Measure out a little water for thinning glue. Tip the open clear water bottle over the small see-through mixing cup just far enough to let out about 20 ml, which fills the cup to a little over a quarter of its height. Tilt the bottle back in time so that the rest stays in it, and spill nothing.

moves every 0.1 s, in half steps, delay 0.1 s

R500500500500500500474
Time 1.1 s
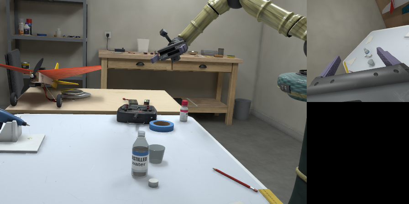C513 R512526561472514405414541531110e584462601

R501504496
R502508487502500501500
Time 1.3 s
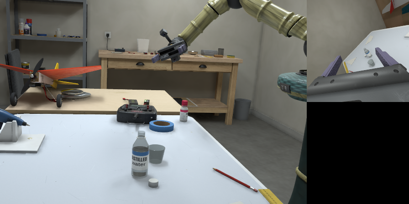C513 R512526561472514405414541531091e584462601

R502518472504502501500
R502530458506502502500
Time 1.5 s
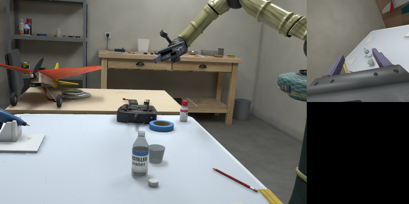C513 R513527559472515405414540532084e584463601

R501544442509504501500
R501554428511506502500
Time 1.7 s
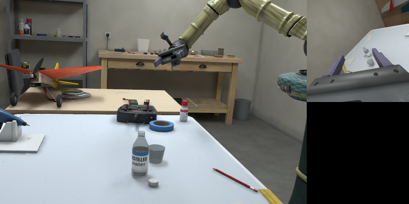C513 R513531554471517406414539534084e583462599

R502560419513506502500
R501564416513506502500
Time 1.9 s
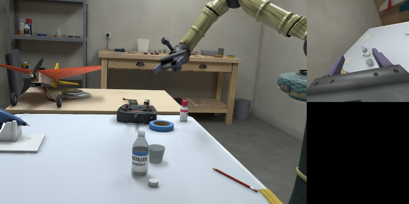C513 R513537545468521407415537537084e581463597

R501566416513506502500
R500568415515506503500
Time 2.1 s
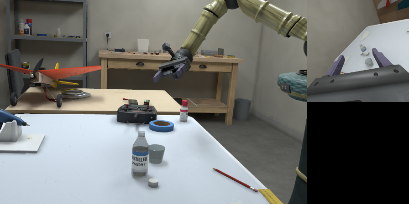C513 R513545536466525409415534541084e578464593

R500566415515506503500
R499566417518506502500
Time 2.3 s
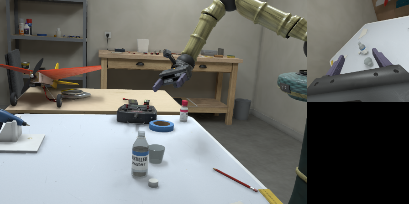C513 R513552526464529412416531545084e575466590

R496568417518508502500
R493568418518508502500e463532444
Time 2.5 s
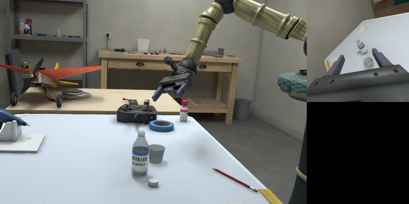C513 R512560517461535415417527549084e571469586

R492570419519510504500
R489570420523510506500
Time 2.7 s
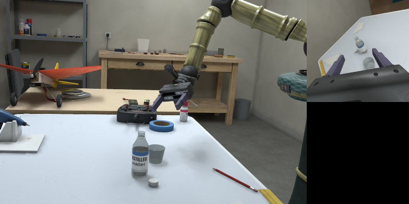C513 R512567508458540418418523553084e567473580

R486568425525510505500
R478566432527512504500
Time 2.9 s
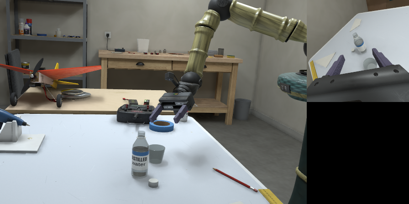C513 R510575499455546424420516557084e563477572

R479558442524512504500
R482546456521510505500
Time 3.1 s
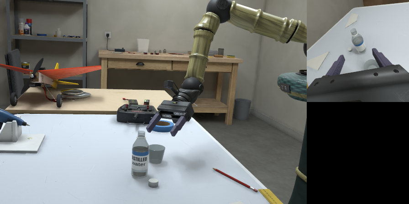C513 R508583492451553430422510562084e560480561

R485532473517508504500
R488520485512506503500
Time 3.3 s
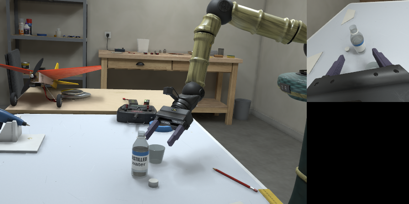C513 R506587487448557436424504565084e559481551

R493510493506504502500
hold
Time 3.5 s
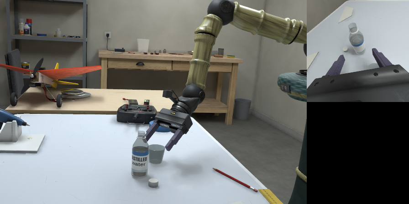C513 R505589486446558439425500566084e559482545

hold
R500498500
hold
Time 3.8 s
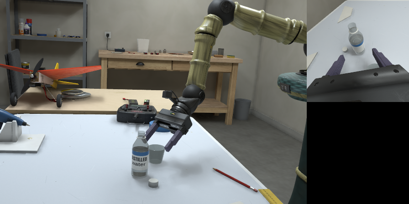C513 R505589486446558439425500567084e559482544

R498500499500500500497
R496504495
R491508489500500500497
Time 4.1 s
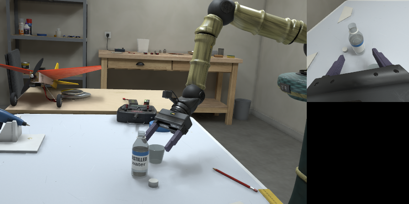C513 R505589486446558439425500567081e559482544

R480514479
R471520471500500500497
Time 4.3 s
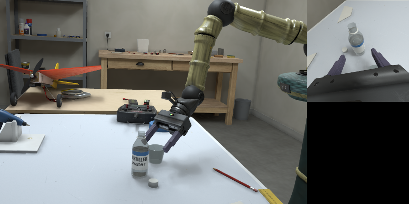C513 R504590484446559439425500567078e558483543

R465524462
R462522457500500500497
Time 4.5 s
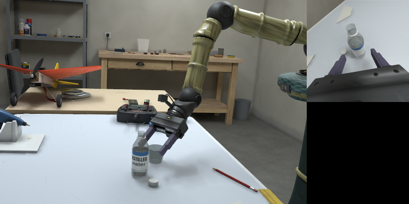C513 R501593481446559439425500567075e558487541

R462518460
R469514467500500500497
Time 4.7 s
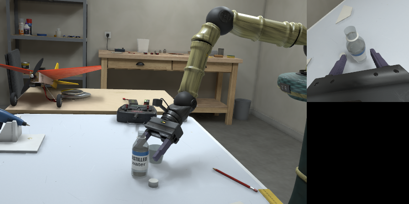C513 R497595477446559439425500567072e557492539

R480508477
R487502487500500500497
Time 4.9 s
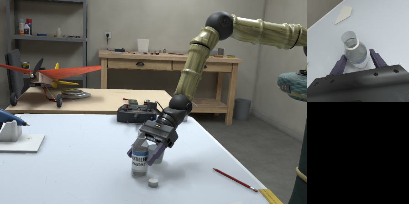C513 R493597473446559439425500566069e557496537

R495500494
R497500498500500500497
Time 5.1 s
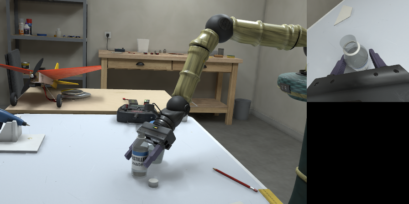C513 R491598471446559439425500566066e557497536

hold
R500498500500500500497
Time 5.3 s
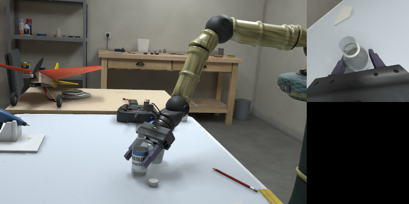C513 R491598471447559439425501566063e557498536

hold
R500498500500500500497
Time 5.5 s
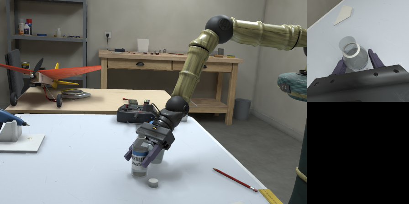C513 R491598471447559439425501566060e557498536

hold
R500500500500500500497
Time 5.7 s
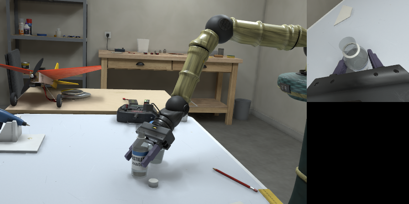C513 R491598471447559439425501566057e557497536

hold
R502500501500500500497
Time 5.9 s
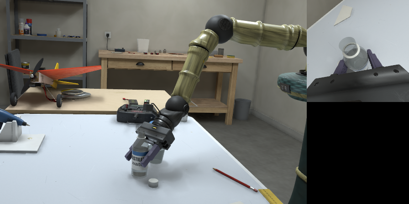C513 R491598471447559439425501566054e557498536

hold
R500498500499500502497
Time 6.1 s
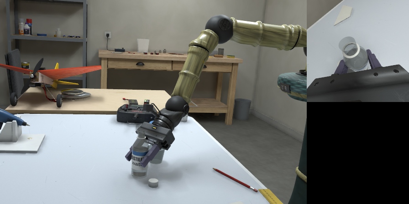C513 R491598471447559439425501566051e557498536

hold
R501500498500500500497
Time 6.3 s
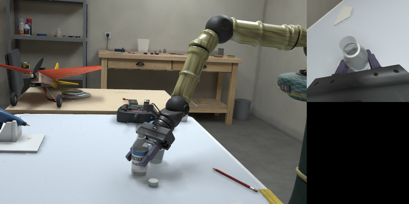C513 R491598471446559439425500566049e557498536

hold
R500500500500500500497
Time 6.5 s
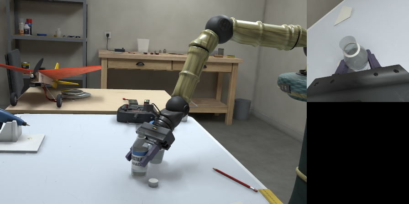C513 R491598471446558439425500566049e557498536

R500500500500500500497
R500500500500500500497
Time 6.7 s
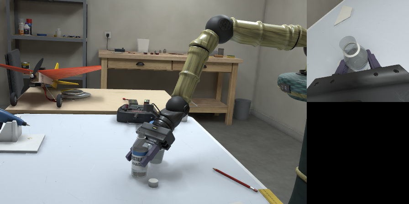C513 R491598471446559439425500566049e557498536

R500500500500500500497
R500500500500500500497
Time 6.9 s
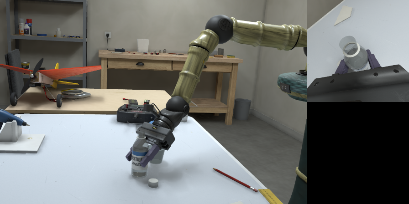C513 R491598471446559439425500566049e557498536

R500500500500500500497
R500500500500500500497
R500500500500500500497
R500498500500500500497
R501490503502500501497
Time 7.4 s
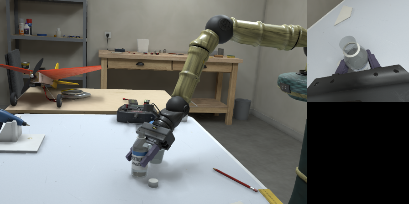C513 R491598471446558439425500566049e557498536

R499480504503500502497
R499468512505496506500
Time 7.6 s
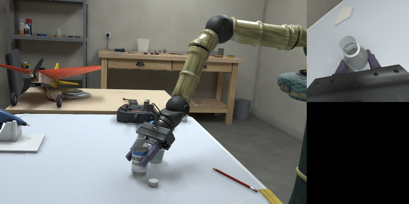C513 R491597471446559440425500566049e557497535

R498462521509494508497
R494460530513492513500
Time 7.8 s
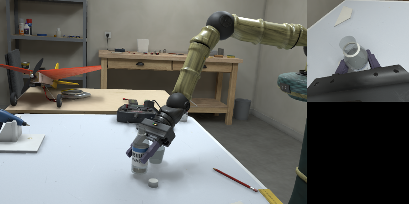C513 R491594472446559440424497565049e557493535

R494460537516488518500
R494468544521486522500
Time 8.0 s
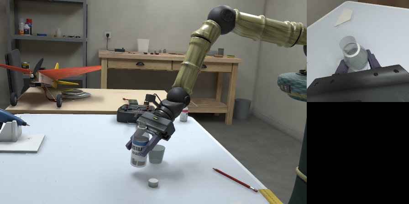C513 R490590475445559441423490563049e558488535

R492478550523486523500
R491486552523486523500
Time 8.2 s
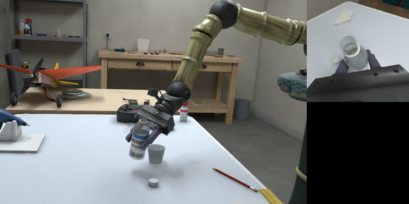C513 R490586480443559443421479557049e559484535

R490492554526486522500
R492496555526486522500
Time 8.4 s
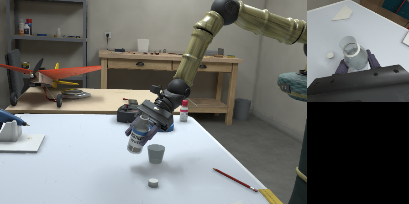C513 R489584486441559445420467551049e560481535

R491496552526486522500
R491500552527484521500
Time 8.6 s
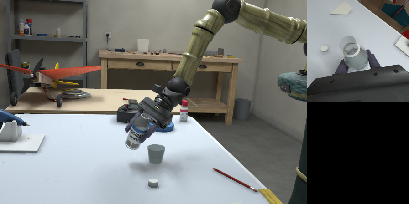C513 R488584491439559447421456542049e560480534

R493504549527484521500
R494506542525484520500e499504497
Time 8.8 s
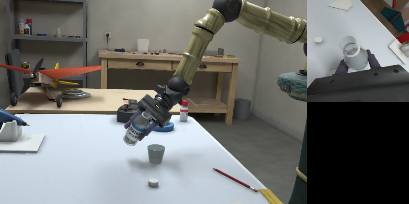C513 R487584497437559450423445532049e561479533

R494508537525484520500
R495510533525484520500
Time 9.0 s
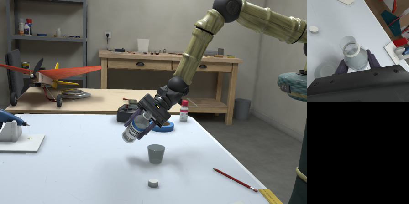C513 R486585502436559451426437522049e561480533

R496510524525482520500
R497510515526480518500
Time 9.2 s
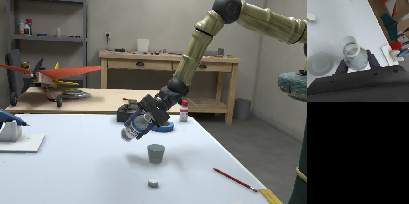C513 R485586506434559453430430511049e560481531

R499512512525480517500
R500512507523480516500
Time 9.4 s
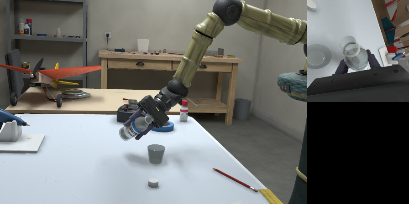C513 R485587507434559454434425498049e560482529

R499510502523482516500
R500510500520484513500
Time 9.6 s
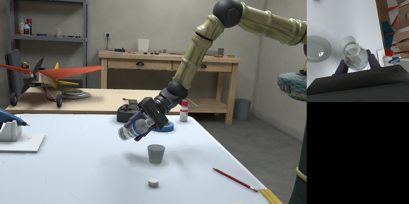C513 R485589508434559454440421486049e560484527

R503508499515488510500
R501504503510492507500
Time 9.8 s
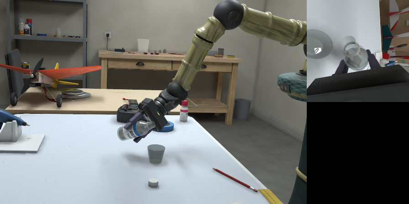C513 R485590508434559454445420476049e561486525

R500502500507494504500
hold
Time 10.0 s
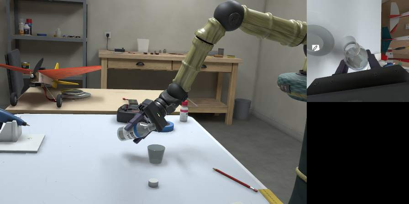C513 R485591508434559454448419471049e561487523

hold
hold
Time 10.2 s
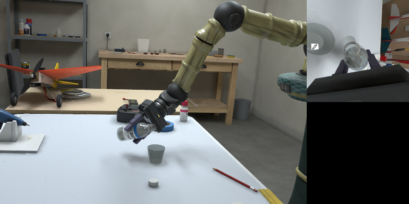C513 R485591508434559454450419469049e561487523

hold
hold
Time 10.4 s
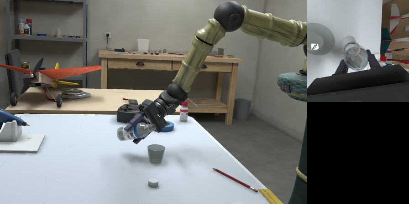C513 R485591508434559454449419469049e561487523

hold
hold
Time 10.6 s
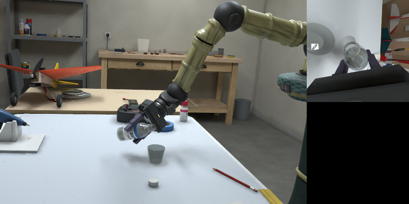C513 R485591508434559454449419469049e561487523

hold
hold
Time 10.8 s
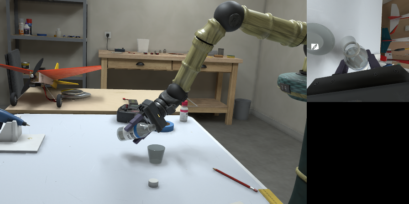C513 R485591508434559454449419469049e561487523

R500500500503498502500
R498504499507494504500
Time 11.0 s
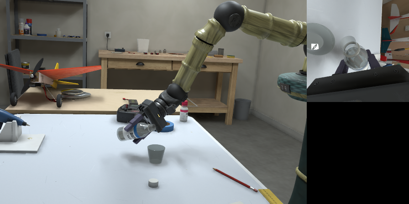C513 R485591508434559454449419469049e561487523

R496508495512490508500
R496510492515486513500
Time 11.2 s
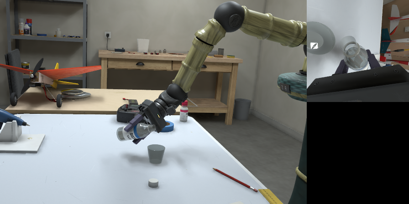C513 R485592508434559454451419466049e561488522

R494512491519484515500
R495512489520482513500
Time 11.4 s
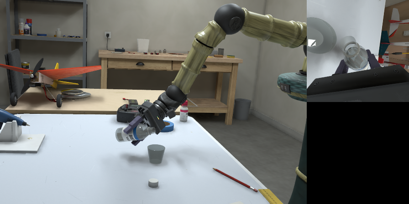C513 R484593507433559454457419459049e561490520

R497512491520482513500
R498510492518484512500
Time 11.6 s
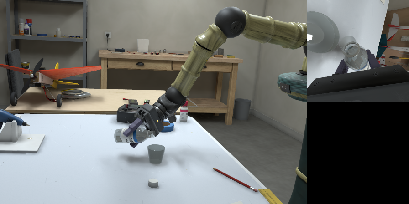C513 R483594506433559454464421450049e561492518

R499508494515488510500
R499504494510492507500
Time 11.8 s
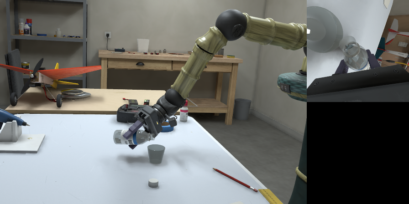C513 R483596505434559454471423443049e562495516

R499502497505496503500
hold
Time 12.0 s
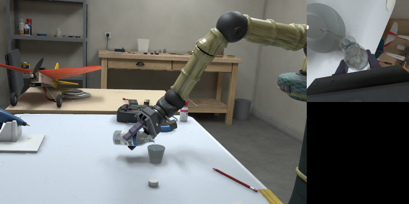C513 R483596504434559454476425439049e562496514

hold
hold
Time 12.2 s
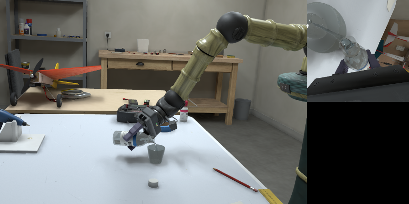C513 R483597504434559454476425438049e562496514

hold
hold
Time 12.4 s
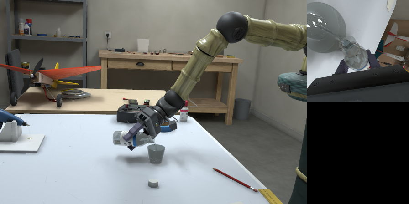C513 R483597504434559454476425438049e562496514

hold
hold
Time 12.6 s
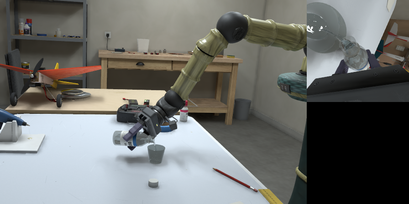C513 R483597504434559454476425438049e562496514

hold
hold
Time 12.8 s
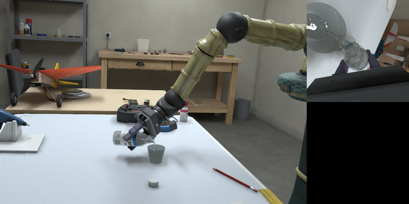C513 R483597504434559454476425438049e562496514

hold
hold
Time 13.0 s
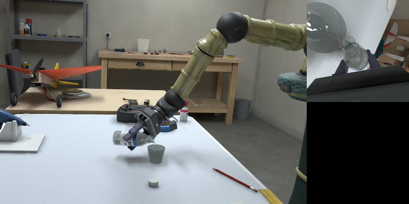C513 R483597504434559454476425438049e562496514

hold
hold
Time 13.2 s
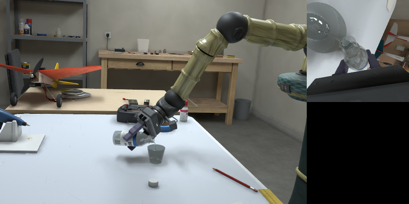C513 R483597504434559454476425438049e562496514

hold
hold
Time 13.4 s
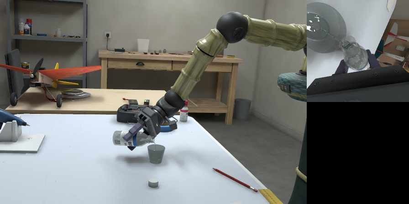C513 R483597504434559454476425438049e562496514

hold
hold
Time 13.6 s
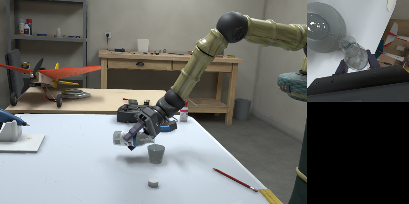C513 R483597504434559454476425438049e562496514

hold
hold
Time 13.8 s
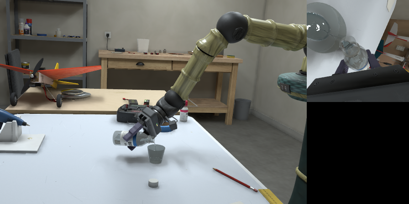C513 R483597504434559454476425438049e562496514

hold
hold
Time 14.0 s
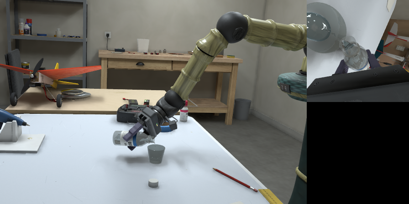C513 R483597504434559454476425438049e562496514

hold
hold
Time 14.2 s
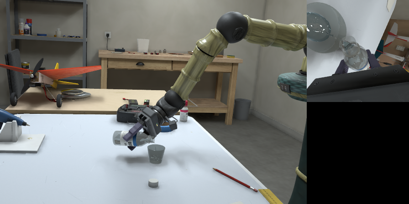C513 R483597504434559454476425438049e562496514

hold
hold
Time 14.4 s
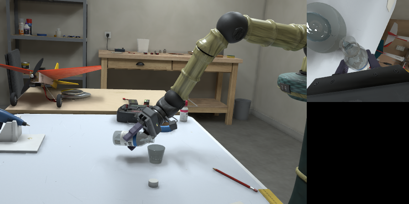C513 R483597504434559454476425438049e562496514

hold
hold
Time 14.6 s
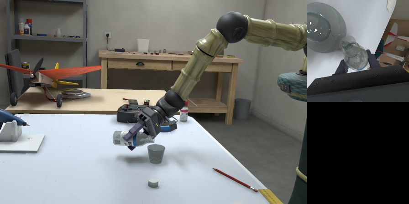C513 R483597504434559454476425438049e562496514

hold
hold
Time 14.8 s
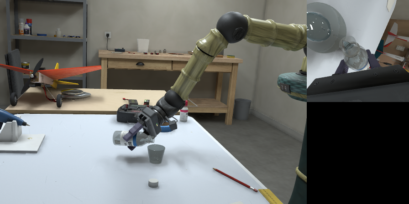C513 R483597504434559454476425438049e562496514

hold
R501496503498502499500
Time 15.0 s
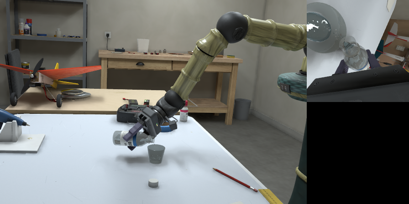C513 R483597504434559454476425438049e562496514

R502494504493506496500
R503490507488510492500
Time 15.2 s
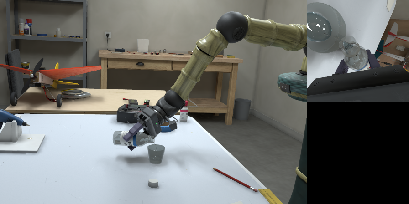C513 R483597504434559454476425439049e562496514

R503486509483514489500
R505484511478518485500
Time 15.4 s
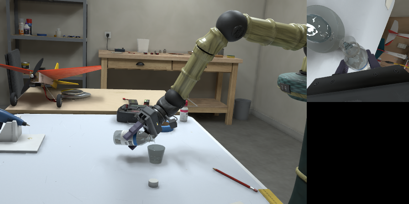C513 R483596505434559454471423443049e562494516

R507484512477520484500
R506482509475522483500
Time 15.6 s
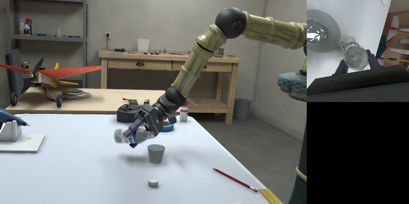C513 R484594506434559454463421452049e561492519

R505482506475522483500
R505482503475522483500
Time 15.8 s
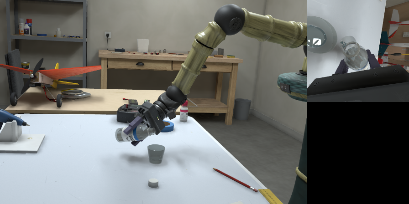C513 R484592507434559454454419463049e561489521

R502482504475522483500
R502484501475520483500
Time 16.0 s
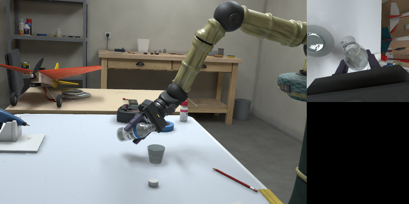C513 R485591508433559454446420475049e561486524

R501484498475520483500
R503486492474520482500
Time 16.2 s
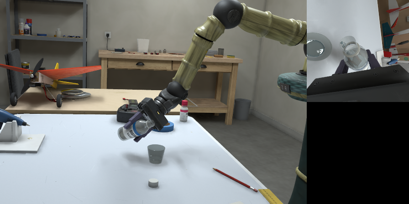C513 R485589508434559454439422487049e560484527

R502486487474520482500
R505486479474520482500
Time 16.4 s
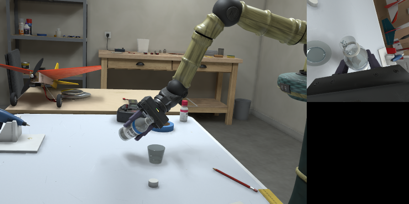C513 R485588507434559453433425500049e560483530

R505488472474518482500
R508488464475518480500
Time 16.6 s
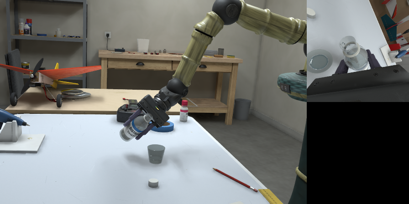C513 R485586505435559453429431512049e560481532

R506490458475516480500
R508492452473516479500
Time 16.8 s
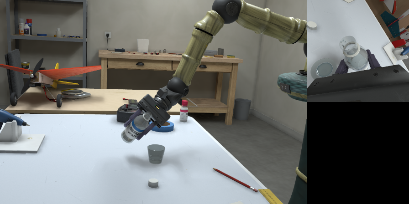C513 R486585501436559451425438524049e561480533

R510496449473516479500
R510498446473514479500
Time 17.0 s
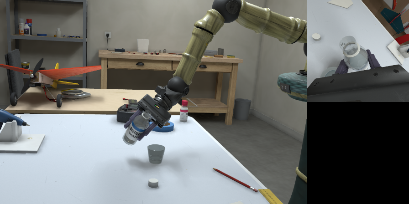C513 R487584496437559449422447535049e560480534

R511502445474514478497
R510504446474514478497
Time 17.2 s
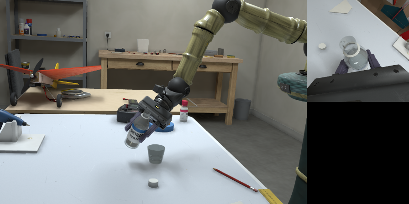C513 R488584490439559447421458544049e560480534

R509508444477514477497
R509518448477514477500
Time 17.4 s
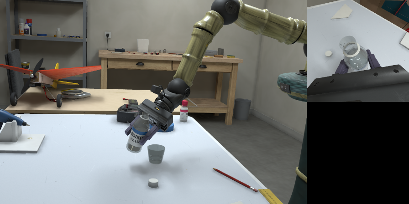C513 R489585484441559444420470552049e560482535

R508524452477514477500
R509532462480512479500
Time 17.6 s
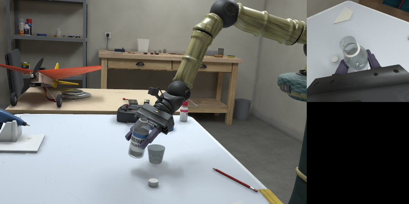C513 R490587478443559442421482559049e559485535

R506534470484510484500
R505534479490508490500
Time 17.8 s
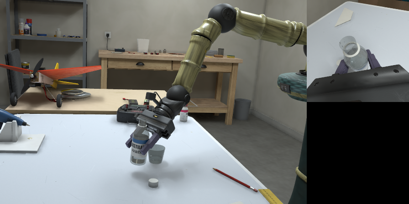C513 R491590474445559441423493564049e558489535

R502532489496504495500
R503522495498500499500
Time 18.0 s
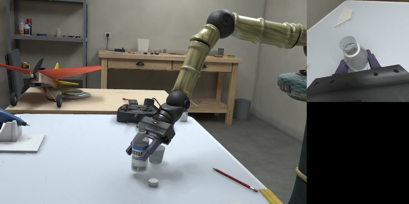C513 R491594471446559440425499566049e557494535

R500510500
R500504500500500500500
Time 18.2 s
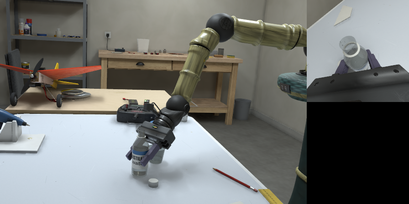C513 R491597471446559440425500566049e557497535

hold
R502500501500500500497
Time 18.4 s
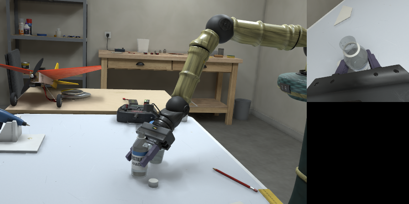C513 R491598471446558439425500567049e557497535

R502500501500500500497
hold
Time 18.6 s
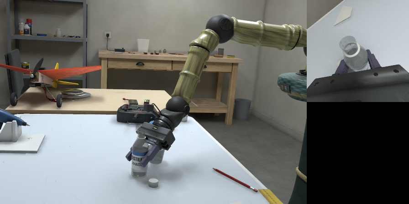C513 R491598471446558439425500567049e557497535

hold
hold
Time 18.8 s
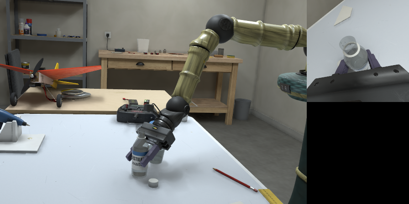C513 R491598471446558439425500567049e557497535

R500502500500500500535
hold
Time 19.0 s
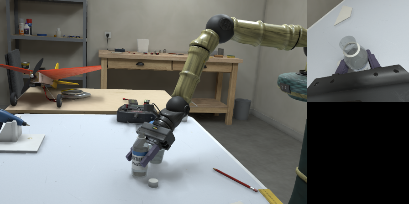C513 R491598471446558439425500567049e557497535

hold
hold
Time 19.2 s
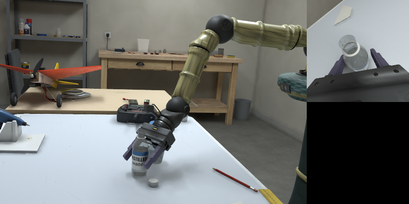C513 R491598471446559439425500567084e557498535

R504494505
R509492511
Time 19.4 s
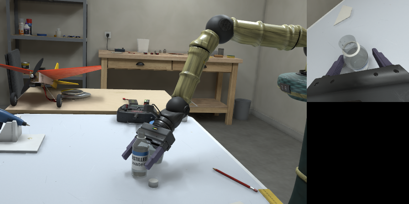C513 R491598471446558439425500567084e557498535

R519484522
R532472534
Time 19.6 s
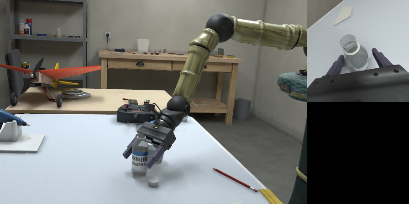C513 R492597472446558439425500567084e557496535

R540458544e508438527
R546446550e512428535
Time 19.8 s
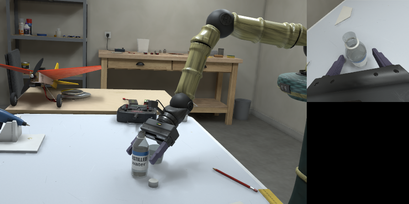C513 R495594475446558439425500567084e557491537

R546438550e517422538
R545432548e523420537
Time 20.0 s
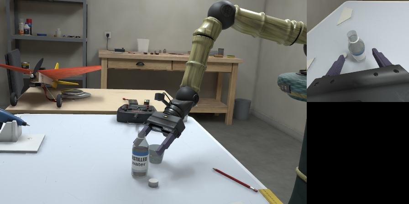C513 R500589481446558440426500567084e559483541

R538430540e526424532
R531436533e527432528
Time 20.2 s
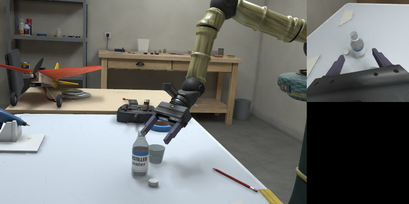C513 R505581486446558440426500567084e561475544

R523448523e523448523
R514464515e518466517
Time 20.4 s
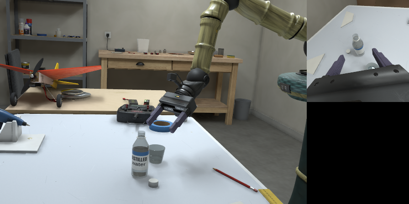C513 R509574490446558440426500567084e564467547

R507480507e510482510
Re503492502
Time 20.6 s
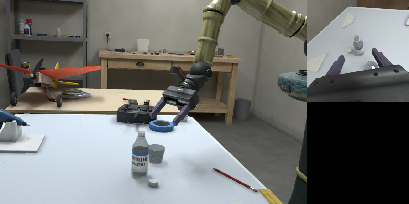C513 R510570492446558439425500567084e566463549

R500498500
hold
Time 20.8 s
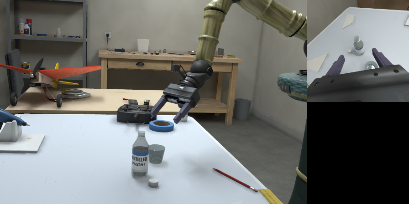C513 R510569492446558439425500567084e567462550

hold
hold
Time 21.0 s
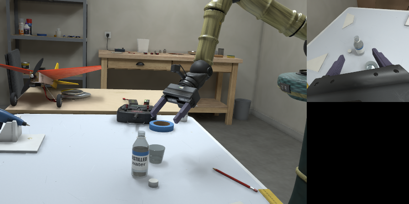C513 R510569492446558439425500567084e566462549

hold
hold
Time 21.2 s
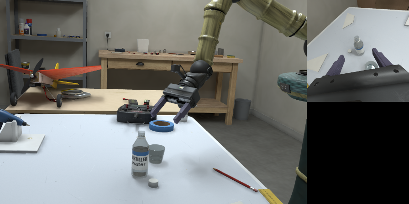C513 R510569492446558439425500567084e566462549

hold
hold
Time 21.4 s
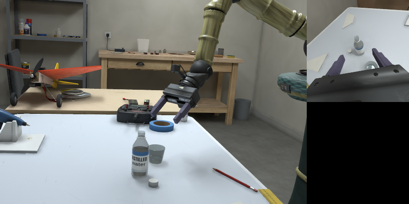C513 R510569492446558439425500567084e566462549

hold
hold
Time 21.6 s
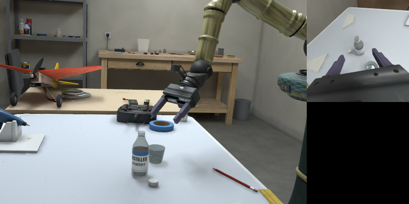C513 R510569492446558439425500567084e566462549

hold
hold
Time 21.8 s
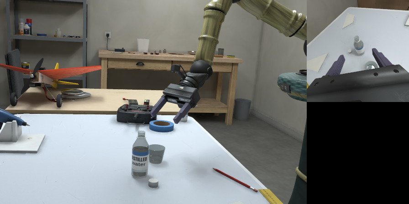C513 R510569492446558439425500567084e566462549

hold
hold
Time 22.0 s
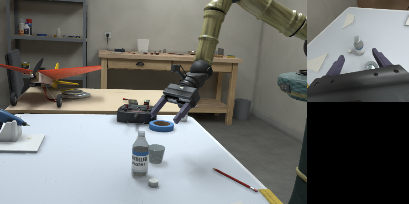C513 R510569492446558439425500567084e566462549

hold
hold
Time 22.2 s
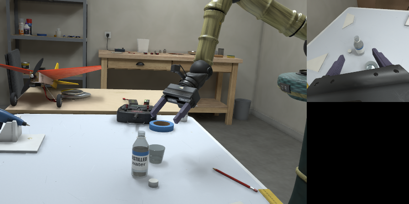C513 R510569492446558439425500567084e566462549

done
